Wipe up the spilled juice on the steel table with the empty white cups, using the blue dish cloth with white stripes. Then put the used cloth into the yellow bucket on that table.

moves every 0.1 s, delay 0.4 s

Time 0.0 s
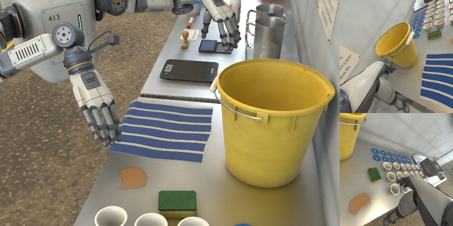C533 R460639447499600500556500417096t515488623i521606624m504606625r487607622l472604602e381612465 L534627543500600500444500583096t515512623i521394624m504394625r487393622l472396602e509618617

hold
R493500497 L495504496500502500500
R481500492 L487511490500505500500
R469500487 L477519484500507500500
R459500483 L470524479500509500500
R454500480 L466527476500511500500
R452500479 L465529474500512500500
R459500483 L469525477500511500500
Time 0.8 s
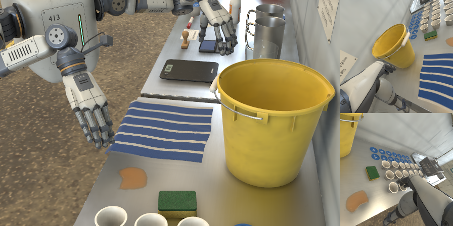C533 R455639445499600500556500417096t515488623i521606624m504606625r487607622l472604602e377612464 L530630540500600500448500586096t515512623i521394624m504394625r487393622l472396602e509619616

R469500487 L476519482500509500500e505481497
R477500490 L482516486499506500500e504502491
R479500491 L483514486499505501500
R479500491 L478522483500508501500
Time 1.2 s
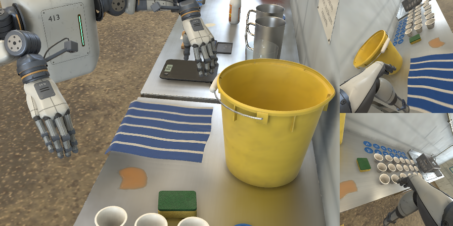C533 R435639436500600500556500417096t515488623i521606624m504606625r487607622l472604602e359613466 L515642530500600500463500593096t515512623i521394624m504394625r487393622l472396602e509618616

R479500491 L474531481500511500500
R485500494 L477538483500512500500
R494500497 L482541487499511500500
L489536491500509500500
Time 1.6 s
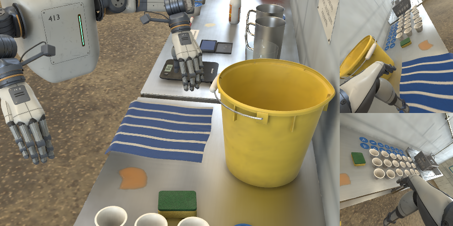C533 R424639432500600500556500417096t515488623i521606624m504606625r487607622l472604602e349612469 L506650523500600500473500596096t515512623i521394624m504394625r487393622l472396602e511618613

L493528494500507500500
L496516497
hold
L500501500500500500500
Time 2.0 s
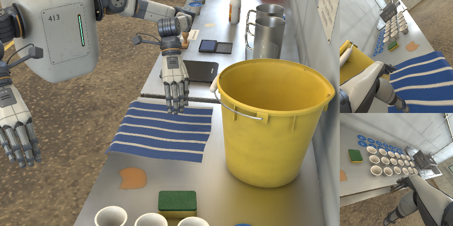C533 R419639430500600500556500417096t515488623i521606624m504606625r487607622l472604602e344612472 L497666517500600500490500599096t515512623i521394624m504394625r487393622l472396602e510631606

hold
hold
L500507500
L500518500
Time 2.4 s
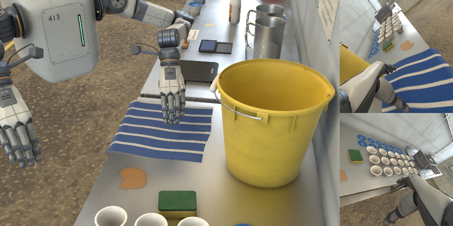C533 R419639430499600500556501417096t515488623i521606624m504606625r487607622l472604602e344612471 L495672516500600500495500600096t515512623i521394624m504394625r487393622l472396602e508635605

L500524500
L500524500
L500520500
L500515500
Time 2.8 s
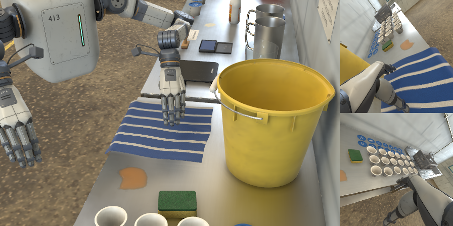C533 R419639430499600500556501417096t515488623i521606624m504606625r487607622l472604602e344612471 L495675516500600500495500600096t515512623i521394624m504394625r487393622l472396602e508636605

L500513500
L500512500
L500508500
hold
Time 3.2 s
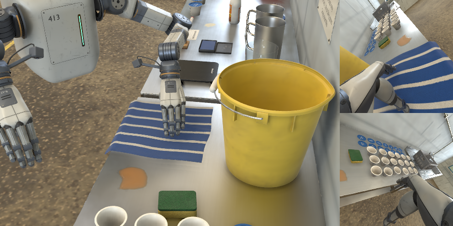C533 R419639430499600500556501417096t515488623i521606624m504606625r487607622l472604602e344612471 L495684516500600500495500600096t515512623i521394624m504394625r487393622l472396602e506639606

hold
L500503500
L501505500
L500505501
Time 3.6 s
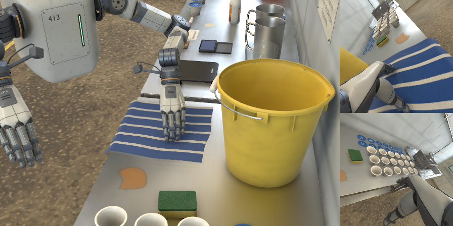C533 R419639430499600500556501417096t515488623i521606624m504606625r487607622l472604602e344612471 L495688516500600500495500600096t515512623i521394624m504394625r487393622l472396602e505640607

L500505501
hold
hold
L500503501t500495501i500505501m500507500r500506500l500504502
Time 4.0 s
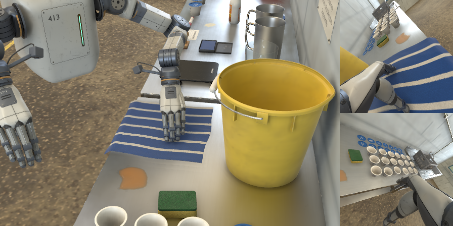C533 R419638430500600500556500417096t515488623i521606624m504606625r487607622l472604602e344612471 L495688515500600499495501600096t515512623i521394624m504394625r487393622l472396602e504641607

L500502501t500488501i500512501m500513500r500512500l500509505
L500501501t500487501i500514501m500514501r500512500
Lt500486500i500512500m500514501r500512500l501506503
Lt500487500i500512500m500513501r500512500l501509503
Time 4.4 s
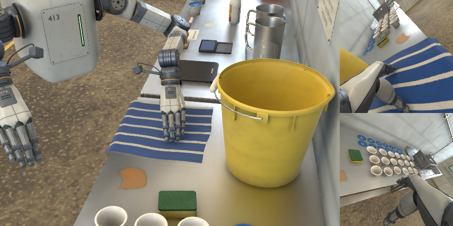C533 R419639430500600500556500417096t515488623i521606624m504606625r487607622l472604602e344612471 L495689515501600498495502600096t515512623i521395624m504394625r487393622l472396602e504641607

Lt500487500i500511500m500512500r500512500l501510502
R500500500 Lt500487500i500512500m500512500r500512500l500512501
Lt500496500i500505500m500505500r500505500l500505500
Lt500497500i500505500m500505500r500505500l500505500
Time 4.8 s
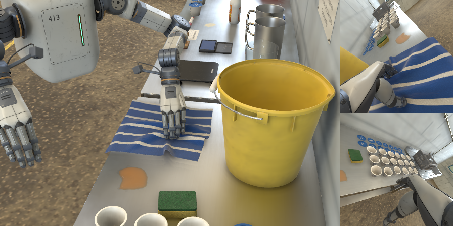C533 R419639430499600500556501417096t515488623i521606624m504606625r487607622l472604602e344612471 L495688515500600499495501600071t515496624i521411625m504409625r488410622l472406607e505641607

L500503501t500498500i500505500m500505500r500505500l500505500
Lt500497500r500505500
Lt500496500i500505500m500505500r500505500l500505500
Lt500496500i500505500m500505500r500505500l500505500
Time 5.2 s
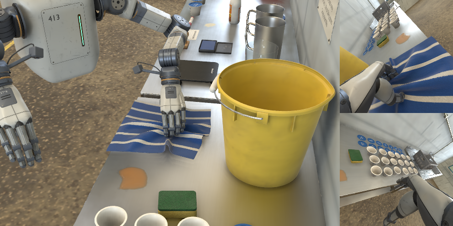C533 R419638430499600500556501417096t515488623i521606624m504606625r487607622l472604602e344612471 L495688515500600499495501600048t515484624i521421625m504421625r488422622l473418609e505641607

Lt500496500i500505500m500505500r500505500l500505500
Lt500496500i500505500m500505500r500505500l500505500
Lt500496500i500505500m500505500r500505500l500505500
Lt500496500i500505500m500505500r500505500l500505500
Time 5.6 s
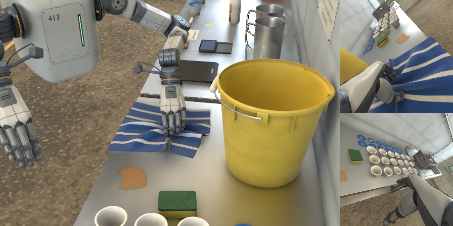C533 R419639430499600500556501417096t515488623i521606624m504606625r487607622l472604602e344612471 L495688515500600499495501600040t515481624i521426625m504427625r488428622l473425609e505641607

Lt500495500i500505500m500505500r500505500l500505500
Lt500495500i500505500m500505500r500505500l500505500
Lt500495500i500505500m500505500r500505500l500505500
Lt500495500i500505500m500505500r500505500l500505500
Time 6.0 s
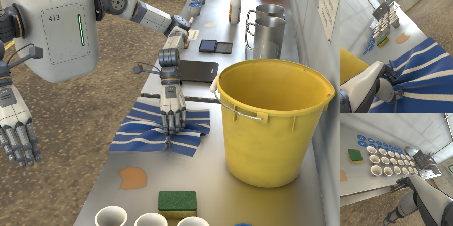C533 R419639430499600500556501417096t515488623i521606624m504606625r487607622l472604602e344612471 L495688515500600499495501600029t515477624i521432625m504434625r488435622l473431609e505641607

Lt500495500i500504500m500505500r500505500l500505500
Lt500494500i500504500m500505500r500506500l500505500
Lt500494500i500504500m500505500r500506500l500505500
Lt500494500i500504500m500505500r500506500l500505500
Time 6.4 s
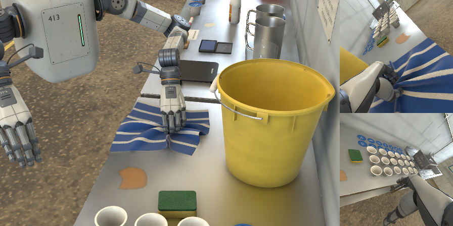C533 R419639430499600500556501417096t515488623i521606624m504606625r487607622l472604602e344612471 L495688515500600500495500600018t515472625i521439625m504440625r488441622l472438609e505641607

Lt500493499i500505500m500505500r500506500l500505500
Lt500492499i500505500m500505500l500505500
Lt500493500i500505500m500505500l501505500
Lt500496500i500506499
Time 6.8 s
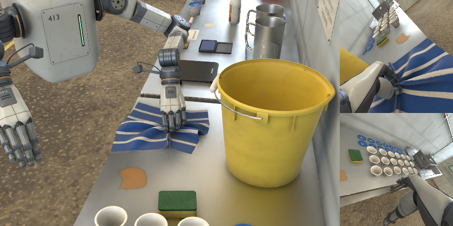C533 R419638430499600500556500417096t515488623i521606624m504606625r487607622l472604602e344612471 L495688516500600500495500600007t515467625i521444625m504446625r488448622l472444609e505641607

Lt500494498i500504499m500502499
Lt502479493i499511496m500507497
Lt504466485i498517492m501510495
Lt505459480i498521490m502512494
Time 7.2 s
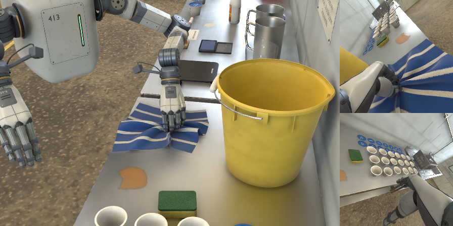C533 R419639430500600500556501417096t515488623i521606624m504606625r487607622l472604602e344612471 L495688515500600500495500600000t515464626i521447626m504450626r487453622l472450609e505641607

hold
hold
hold
Li497523489
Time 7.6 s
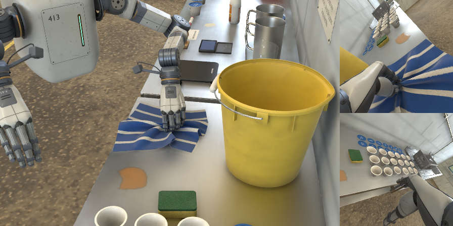C533 R419638430499600500556501417096t515488623i521606624m504606625r487607622l472604602e344612471 L495688515500600500495500600000t516463626i523448626m504452626r488453622l473451609e505641607

L500501500
L499492498500501500500
L496480495500502500500
L495468491500502500500
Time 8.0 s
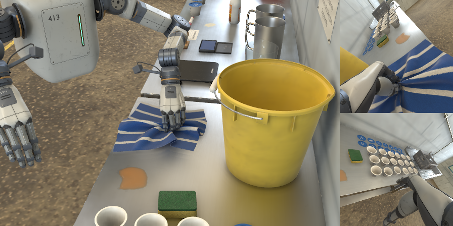C533 R419638430499600500556501417096t515488623i521606624m504606625r487607622l472604602e344612471 L495688515500600500495500600000t516462625i521447626m502453626r488453622l473451609e505641607

L493462487500503500500
L490461481500505500500
L487465475500506501500
L484472469500506501500
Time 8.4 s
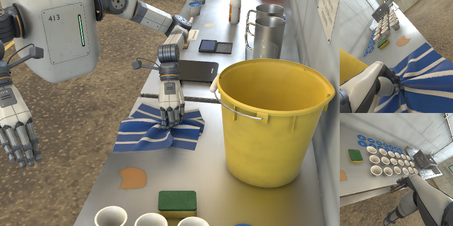C533 R419639430499600500556501417096t515488623i521606624m504606625r487607622l472604602e344612471 L494682514500600500497500600000t516461625i523447626m502453625r488453622l473451609e506640605

L482477463500507500500
L481481461500507500500
L481483462500507500500
L481485464500507500500
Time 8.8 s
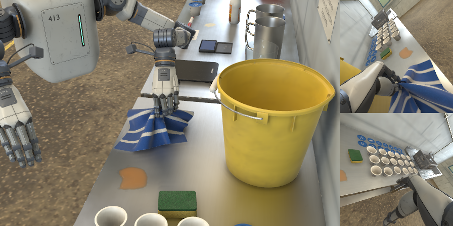C533 R419638430499600500556501417096t515488623i521606624m504606625r487607622l472604602e344612471 L490666505500600500504500600000t517461625i523447626m502453625r488453622l473451609e508641592

L484487469500506500500
L487489475499505500500
L491493483499503500500
L496497492
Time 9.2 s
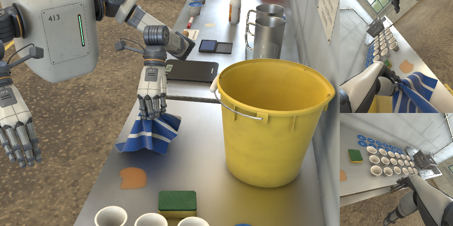C533 R419639430499600500556501417096t515488623i521606624m504606625r487607622l472604602e344612471 L481658488500600501515499599000t517461625i523447626m502453625r488453622l473451609e507642569

L499499498
hold
hold
hold
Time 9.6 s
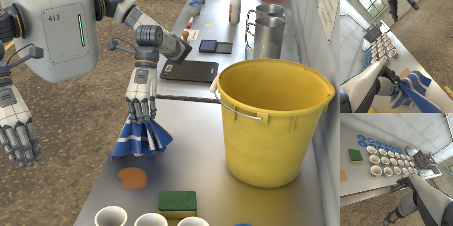C533 R419639430499600500556501417096t515488623i521606624m504606625r487607622l472604602e344612471 L476654478500600500521500598000t517461625i523447626m502453625r488453622l473451609e504639556

hold
hold
hold
L500510497
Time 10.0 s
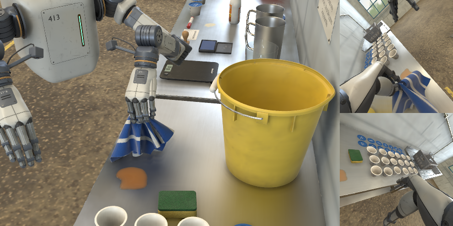C533 R419639430499600500556501417096t515488623i521606624m504606625r487607622l472604602e344612471 L476654478500600500521500598000t517461625i523447626m502453625r488453622l473451609e503639556

L500522493
L499532490
L499538489
L498539488
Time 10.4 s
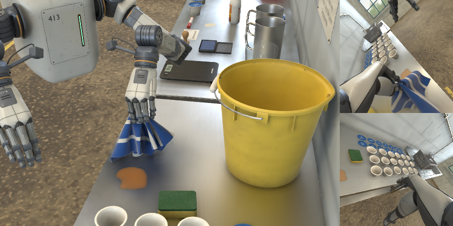C533 R419639430499600500556501417096t515488623i521606624m504606625r487607622l472604602e344612471 L476654478500600500520500598000t517461625i523447626m502453625r488453622l473451609e504639556

L498535489
L498531489
L498527489
L497525489
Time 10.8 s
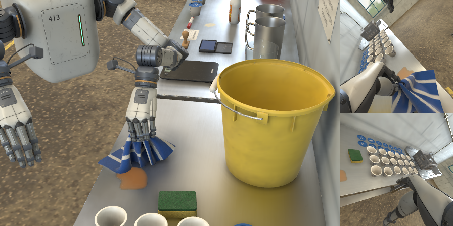C533 R419639430499600500556501417096t515488623i521606624m504606625r487607622l472604602e344612471 L475669474500600500521500598000t517461625i523447626m502453625r488453622l473451609e501644557

L497523488500500501500
L495518486
L492512483
L486506478
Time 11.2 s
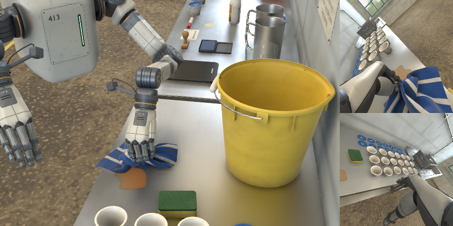C533 R419639430499600500556501417096t515488623i521606624m504606625r487607622l472604602e344612471 L474682469501600500521500598000t517461625i523447626m502453625r488453622l473451609e497648556

L482505473
L485505471
L492505472
L507505477
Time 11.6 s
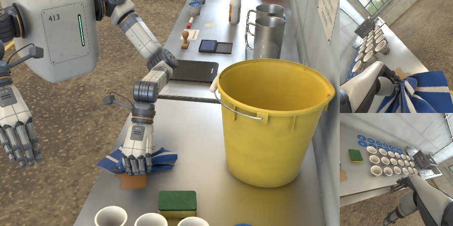C533 R419638430499600500556500417096t515488623i521606624m504606625r487607622l472604602e344612471 L472688462500600500521500598000t517461625i523447626m502453625r488453622l473451609e492650552

L522505484
L534505497t503462480
L536505509
L529505521
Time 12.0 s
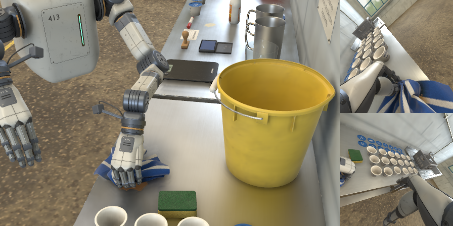C533 R419638430499600500556500417096t515488623i521606624m504606625r487607622l472604602e344612471 L467688450500600500521500598000t517461625i523447626m502453625r488453622l473451609e485646540

L516505528
L499505530
L484505530
L470505522i496524489
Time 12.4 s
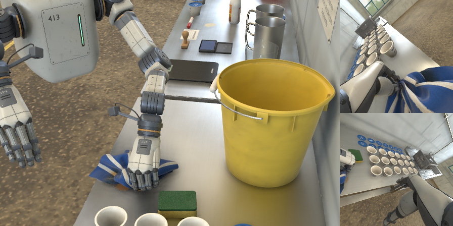C533 R419639430500600500556501417096t515488623i521606624m504606625r487607622l472604602e344612471 L479688450500600500521500598000t517460625i523447627m502454625r488453622l473451609e486643539

L462505511
L461505496
L468505484
L480505475
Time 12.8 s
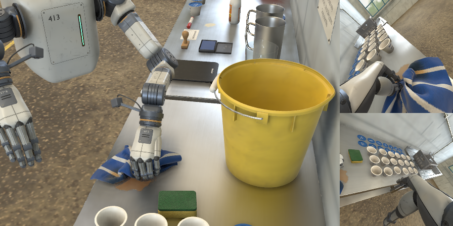C533 R419638430499600500556501417096t515488623i521606624m504606625r487607622l472604602e344612471 L477688461500600499521501598000t517460625i523447627m502454625r488453622l473451609e492648549

L494505469
L511505470
L525505474
L535505485
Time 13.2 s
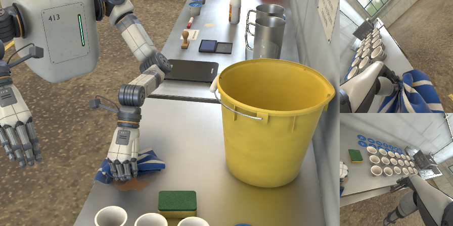C533 R419638430499600500556500417096t515488623i521606624m504606625r487607622l472604602e344612471 L462688457500600500521500598000t516460625i521446627m502454625r488453622l473451609e487650546

L539505497
L537505511
L530505522
L513505530
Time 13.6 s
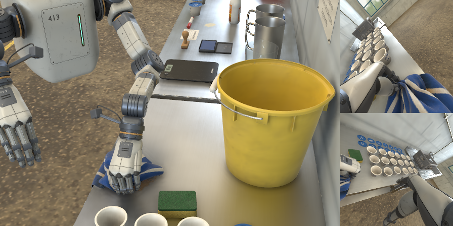C533 R419638430500600500556500417096t515488623i521606624m504606625r487607622l472604602e344612471 L468688445500600500521500598000t516460625i521446627m502454625r488453622l473451609e481643536

L497505532
L480505527
L468505520
L462505508
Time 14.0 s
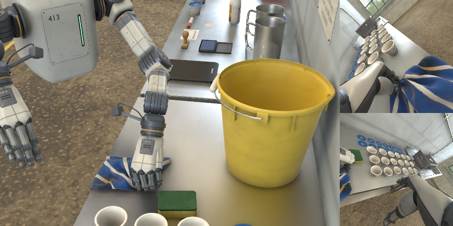C533 R419639430500600500556501417096t515488623i521606624m504606625r487607622l472604602e344612471 L480688450500600499521501598000t516460625i521446627m502454625r488453622l473451609e486643539

L462505495
L470505482
L482505473
L499505469
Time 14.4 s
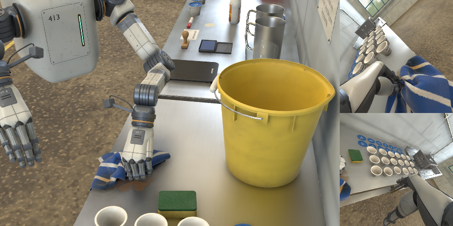C533 R419638430499600500556501417096t515488623i521606624m504606625r487607622l472604602e344612471 L471688459500600499521501598000t516460625i521446627m502454625r488453622l473451609e489649548

L514505469
L528505477
L534505486
L526505494
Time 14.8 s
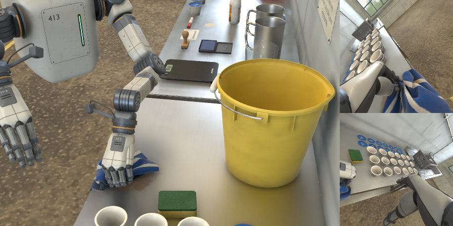C533 R419638430499600500556500417096t515488623i521606624m504606625r487607622l472604602e344612471 L460688451500600500521500598000t516460625i521446627m502454625r488453622l473451609e482648540

L511505499500500500500
hold
hold
hold
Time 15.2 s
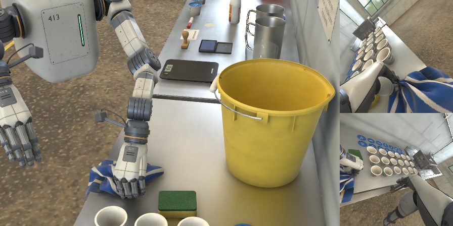C533 R419638430499600500556500417096t515488623i521606624m504606625r487607622l472604602e344612471 L471688441500600500521500598000t516460625i521446627m502454625r488453622l473451609e479640532

hold
L517504507
L529502515
L525502524
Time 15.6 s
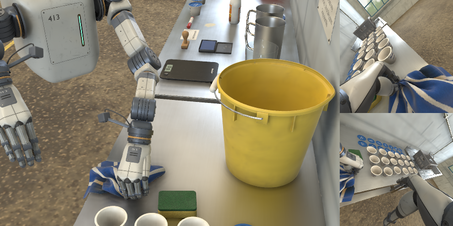C533 R419638430499600500556500417096t515488623i521606624m504606625r487607622l472604602e344612471 L472688441500600500521500598000t516460625i521446627m502454625r488453622l473451609e479639531

L510502530e523516529
L493502530
L479502526
L467502516501500500500
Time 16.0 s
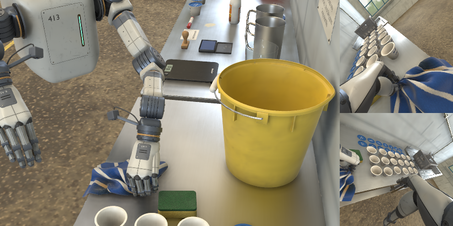C533 R419639430499600500556501417096t515488623i521606624m504606625r487607622l472604602e344612471 L479688445500600500521500598000t516460625i521446627m502454625r488453622l473451609e482640534

L462502505
L464502492
L470502480
L485502472
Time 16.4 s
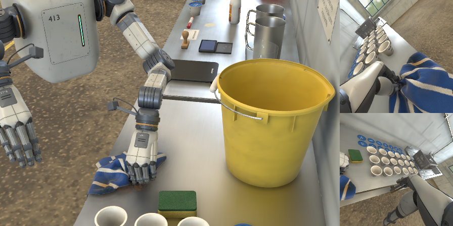C533 R419638430499600500556501417096t515488623i521606624m504606625r487607622l472604602e344612471 L474688456500600499521501598000t516460625i521446627m502454625r488453622l473451609e489647545

L499502468
L515502471e491475476
L525500477e499470480
L523487486e507473488
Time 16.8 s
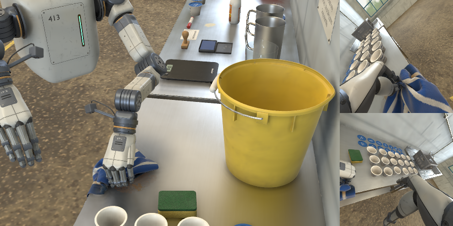C533 R419638430499600500556500417096t515488623i521606624m504606625r487607622l472604602e344612471 L460688451500600500521500598000t516460625i521446627m502454625r488453622l473451609e483648541

L512471493e513477495
L505457497e514478497
L504450498
L507449500499499501500
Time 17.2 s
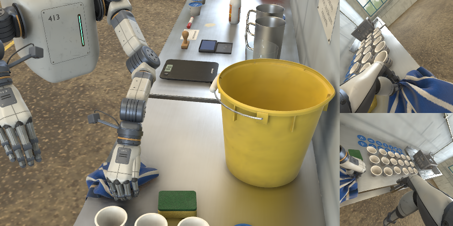C533 R419638430500600500556500417096t515488623i521606624m504606625r487607622l472604602e344612471 L467687440500600501521499598000t516460625i521446627m502454625r488453622l473451609e478637530

L510448502498498500500
L515450505497496500500
L519452507497495500500
L523454510496493500500
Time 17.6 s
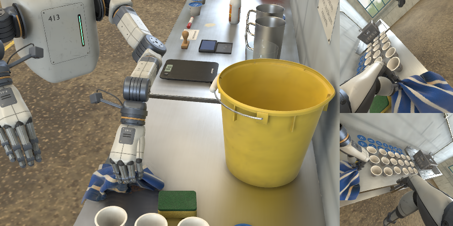C533 R419638430499600500556501417096t515488623i521606624m504606625r487607622l472604602e344612471 L470668438500600500520500598000t516460625i521446627m502454625r488453622l473451609e483628528

L525456513495492500500
L526458514494492501500
L527458514494492501500
L525460513495492500500
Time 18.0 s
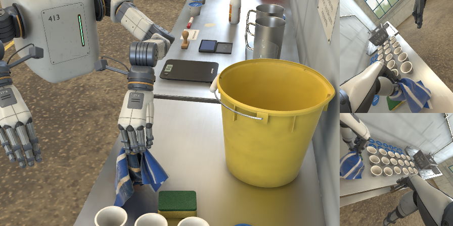C533 R419639430499600500556501417096t515488623i521606624m504606625r487607622l472604602e344612471 L477647440500600495514505599000t516460625i521446627m502454625r488453622l473451609e489620530

L522465511496493500500
L518472509496494500500
L513480506497496500500
L507489503499498500500
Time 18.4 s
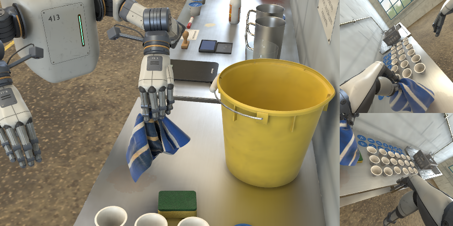C533 R419639430499600500556501417096t515488623i521606624m504606625r487607622l472604602e344612471 L489628446500599486501514599000t516460625i521446627m502454625r488453622l473451609e498615535

L502497501
hold
hold
hold
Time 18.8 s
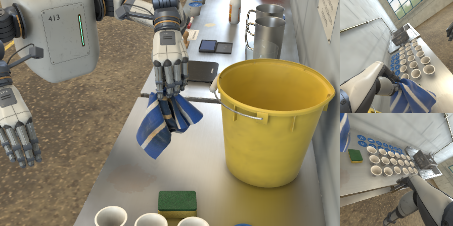C533 R419639430499600500556501417096t515488623i521606624m504606625r487607622l472604602e344612471 L496616449501598481494519598000t516460625i521446627m502454625r488453622l473451609e501610539

hold
hold
hold
hold
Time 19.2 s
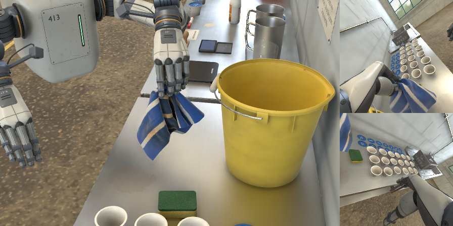C533 R419639430499600500556501417096t515488623i521606624m504606625r487607622l472604602e344612471 L496616449501598481494519598000t516460625i521446627m502454625r488453622l473451609e501609539

hold
hold
hold
hold
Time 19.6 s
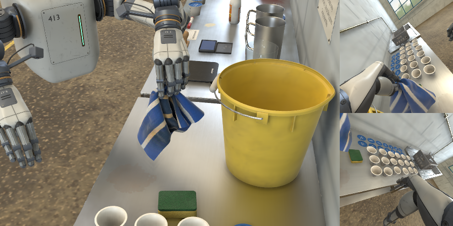C533 R419639430499600500556501417096t515488623i521606624m504606625r487607622l472604602e344612471 L496616449501598481494519598000t516460625i521446627m502454625r488453622l473451609e501609539

hold
hold
hold
hold
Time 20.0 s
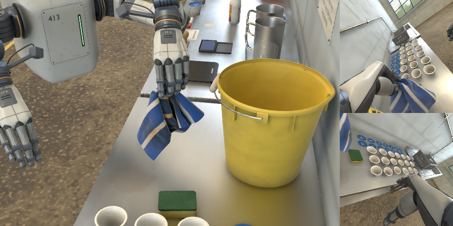C533 R419639430499600500556501417096t515488623i521606624m504606625r487607622l472604602e344612471 L496616449501598481494519598000t516460625i521446627m502454625r488453622l473451609e501609539

hold
hold
hold
hold
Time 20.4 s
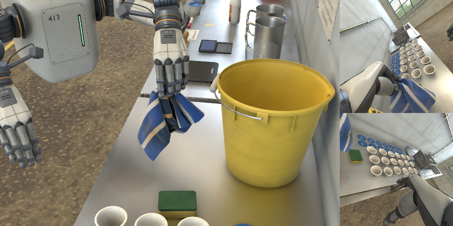C533 R419639430499600500556501417096t515488623i521606624m504606625r487607622l472604602e344612471 L496616449501598481494519598000t516460625i521446627m502454625r488453622l473451609e501609539

hold
L501498501500499500500
L506489503498497500500
L512478505496495499500
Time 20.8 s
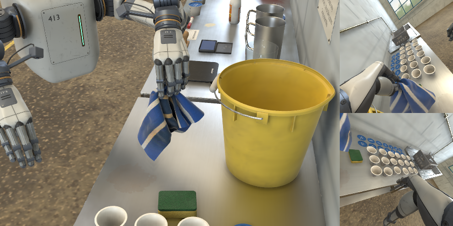C533 R419639430499600500556501417096t515488623i521606624m504606625r487607622l472604602e344612471 L496616449501598481494519598000t516460625i521446627m502454625r488453622l473451609e501609539

L518467508495493499500
L522459510493492499500
L525457511493491498500
L527456511493490498500
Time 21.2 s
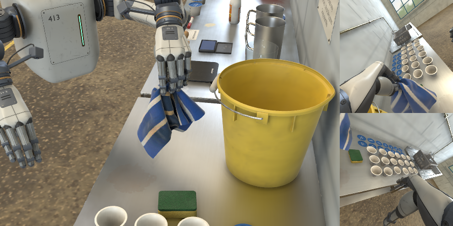C533 R419639430499600500556501417096t515488623i521606624m504606625r487607622l472604602e344612471 L498613450502598479491521597000t516460625i521446627m502454625r488453622l473451609e502609539

L530460512493489498500
L534464514493489498500
L541472516494490498500
L544481517496490499500
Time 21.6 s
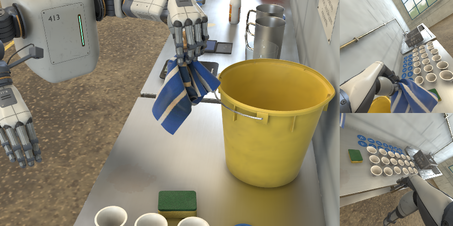C533 R419639430499600500556501417096t515488623i521606624m504606625r487607622l472604602e344612471 L508595454508595470479531593000t516460625i521446627m502453625r488453622l473451609e504602542

L548489517497490499500
L549496518497491499500
L550499518497491498500
L549501518498492499500
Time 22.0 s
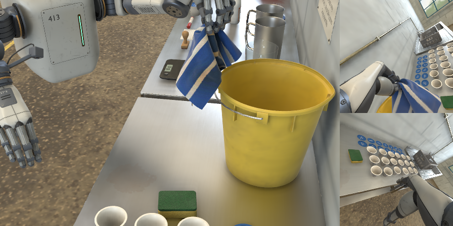C533 R419639430499600500556501417096t515488623i521606624m504606625r487607622l472604602e344612471 L525581460515592463466540585000t516460625i521446627m502453625r488453622l473451609e506595545

L546508517500492500500
L542518515501492501500
L532532510504494502500e505507507
L519545505506497504500
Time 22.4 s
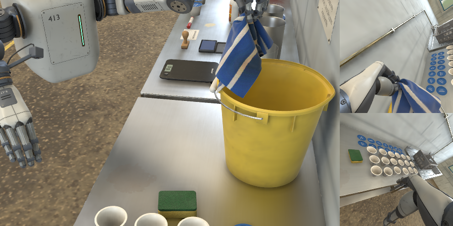C533 R419639430499600500556501417096t515488623i521606624m504606625r487607622l472604602e344612471 L547579468522590462455544578000t516460625i521446627m502453625r488453622l473451609e508593550

L508551501507499505500
L503553499508499505500
L501553499507500505500
L500554499507500505500
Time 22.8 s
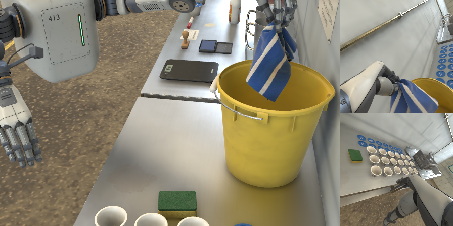C533 R419638430499600500556501417096t515488623i521606624m504606625r487607622l472604602e344612471 L563589474523592468447539575000t516460625i521446627m502453625r488453622l473451609e510593553

L500553499506500505500
L500551499505500504500
L501550499505500503500
L501547499505500503500
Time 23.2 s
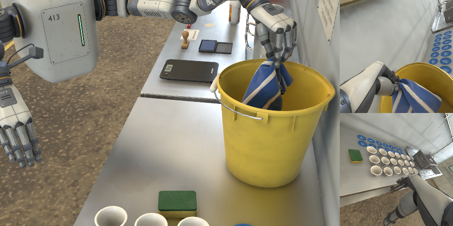C533 R419639430499600500556501417096t515488623i521606624m504606625r487607622l472604602e344612471 L564613474516596478444527578000t516460625i521446627m502453625r488453622l473451609e512603554

L500536499503500503500
L499526500502500502500
L500513500
hold
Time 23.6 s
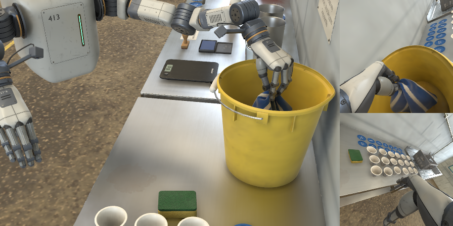C533 R419639430499600500556501417096t515488623i521606624m504606625r487607622l472604602e344612472 L564636474510599486443517580000t516460625i521446627m502454625r488453622l473451609e512612554

hold
hold
hold
hold
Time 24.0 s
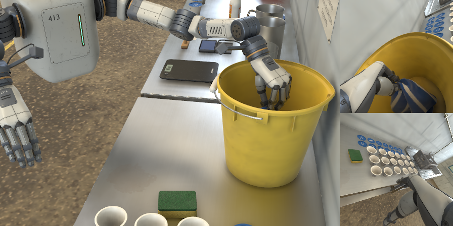C533 R419639430499600500556501417096t515488623i521606624m504606625r487607622l472604602e344612472 L564645474508599489442513581000t516460625i521446627m502454625r488453622l473451609e511616553

L500500500t503464482i497524490m503509495r500499500l499499500
Lt501481491i499508496m501497499r498489502l496490503
Lt499513500i500483501m500474503r497469503l498477503
Lt499532501i500465500m500464502r500461500l501464500
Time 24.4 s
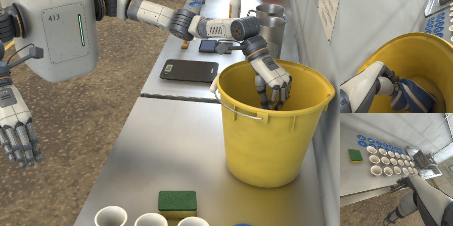C533 R419639430499600500556501417096t515488623i521606624m504606625r487607622l472604602e344612472 L564645474508599489442513581000t516460625i521446627m502454625r488453622l473451609e511616553

Lt499539500i499466498m502468499r501472498l502471497
Lt499526499i499481498m502485498r502488497
Lt499510498i499495498m501491498r501495498l501492498
hold
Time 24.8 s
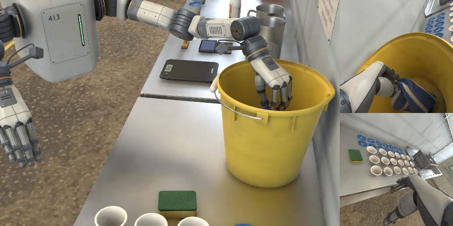C533 R419639430499600500556501417096t515488623i521606624m504606625r487607622l472604602e344612472 L564645474508599489442513581011t516463624i522438627m502438627r485432625l469434613e511616553

L500497501
L499487501499500499500
L499474502498500498500
L498462504497500498500e505487506
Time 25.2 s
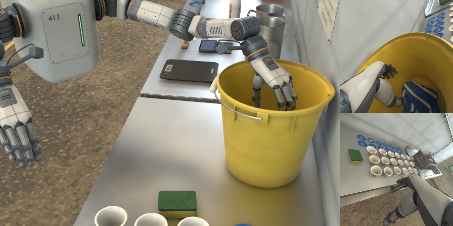C533 R419639430499600500556501417096t515488623i521606624m504606625r487607622l472604602e344612471 L564645474508599489442513581069t515496624i521411625m504413625r487411622l472411609e511616553

L497454504496500498500e505482507
L497452504496500497500
L496450505496500497500
L492451511496500497500
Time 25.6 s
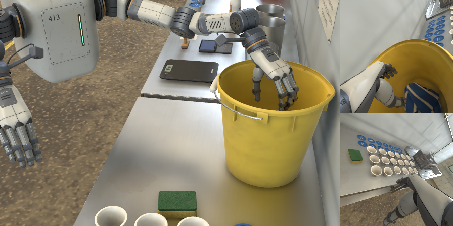C533 R419639430499600500556501417096t515488623i521606624m504606625r487607622l472604602e344612471 L564637474510599487443516580070t515496624i521411625m504411625r487410621l472409608e511615554

L488454517495500496500
L484464524495500496500
L481473527496500497500
L483482523497500498500
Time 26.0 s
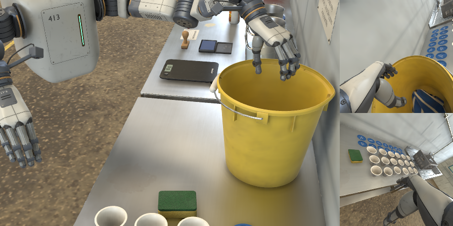C533 R419639430499600500556501417096t515488623i521606624m504606625r487607622l472604602e344612471 L562616476514597481443524579070t515496624i521411625m504411625r487410621l472409608e513607556

L488489516498500498500
L494495508
hold
hold
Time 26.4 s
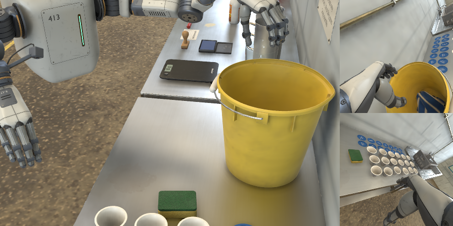C533 R419639430499600500556501417096t515488623i521606624m504606625r487607622l472604602e344612471 L555601486519595474445532577070t515496624i521411625m504411625r487410621l472409608e516606565

hold
hold
hold
hold
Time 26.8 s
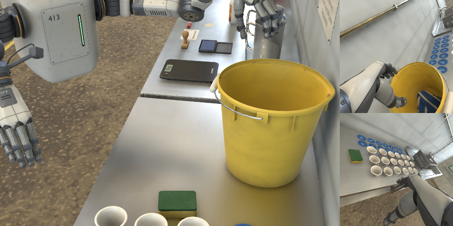C533 R419639430499600500556501417096t515488623i521606624m504606625r487607622l472604602e344612471 L553599489520594473445534576070t515496624i521411625m504411625r487410621l472409608e517607570

hold
hold
hold
hold
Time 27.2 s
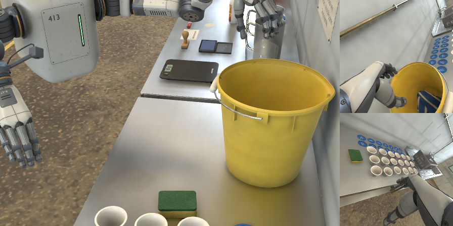C533 R419639430499600500556501417096t515488623i521606624m504606625r487607622l472604602e344612471 L553599489520594473445534576070t515496624i521411625m504411625r487410621l472409608e517607569

hold
hold
hold
hold
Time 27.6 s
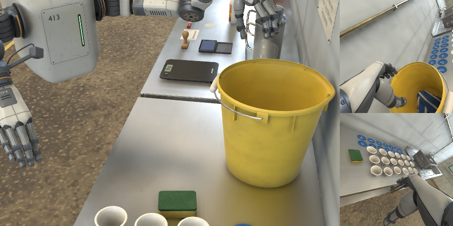C533 R419639430499600500556501417096t515488623i521606624m504606625r487607622l472604602e344612471 L553599489520594473445534576070t515496624i521411625m504411625r487410621l472409608e517607569

hold
hold
hold
hold
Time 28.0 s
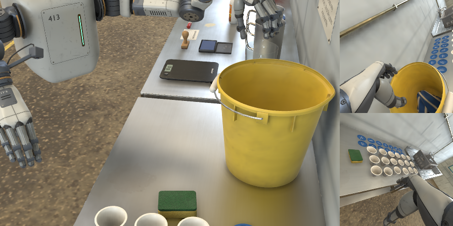C533 R419639430499600500556501417096t515488623i521606624m504606625r487607622l472604602e344612471 L553599489520594473445534576070t515496624i521411625m504411625r487410621l472409608e517607569

done
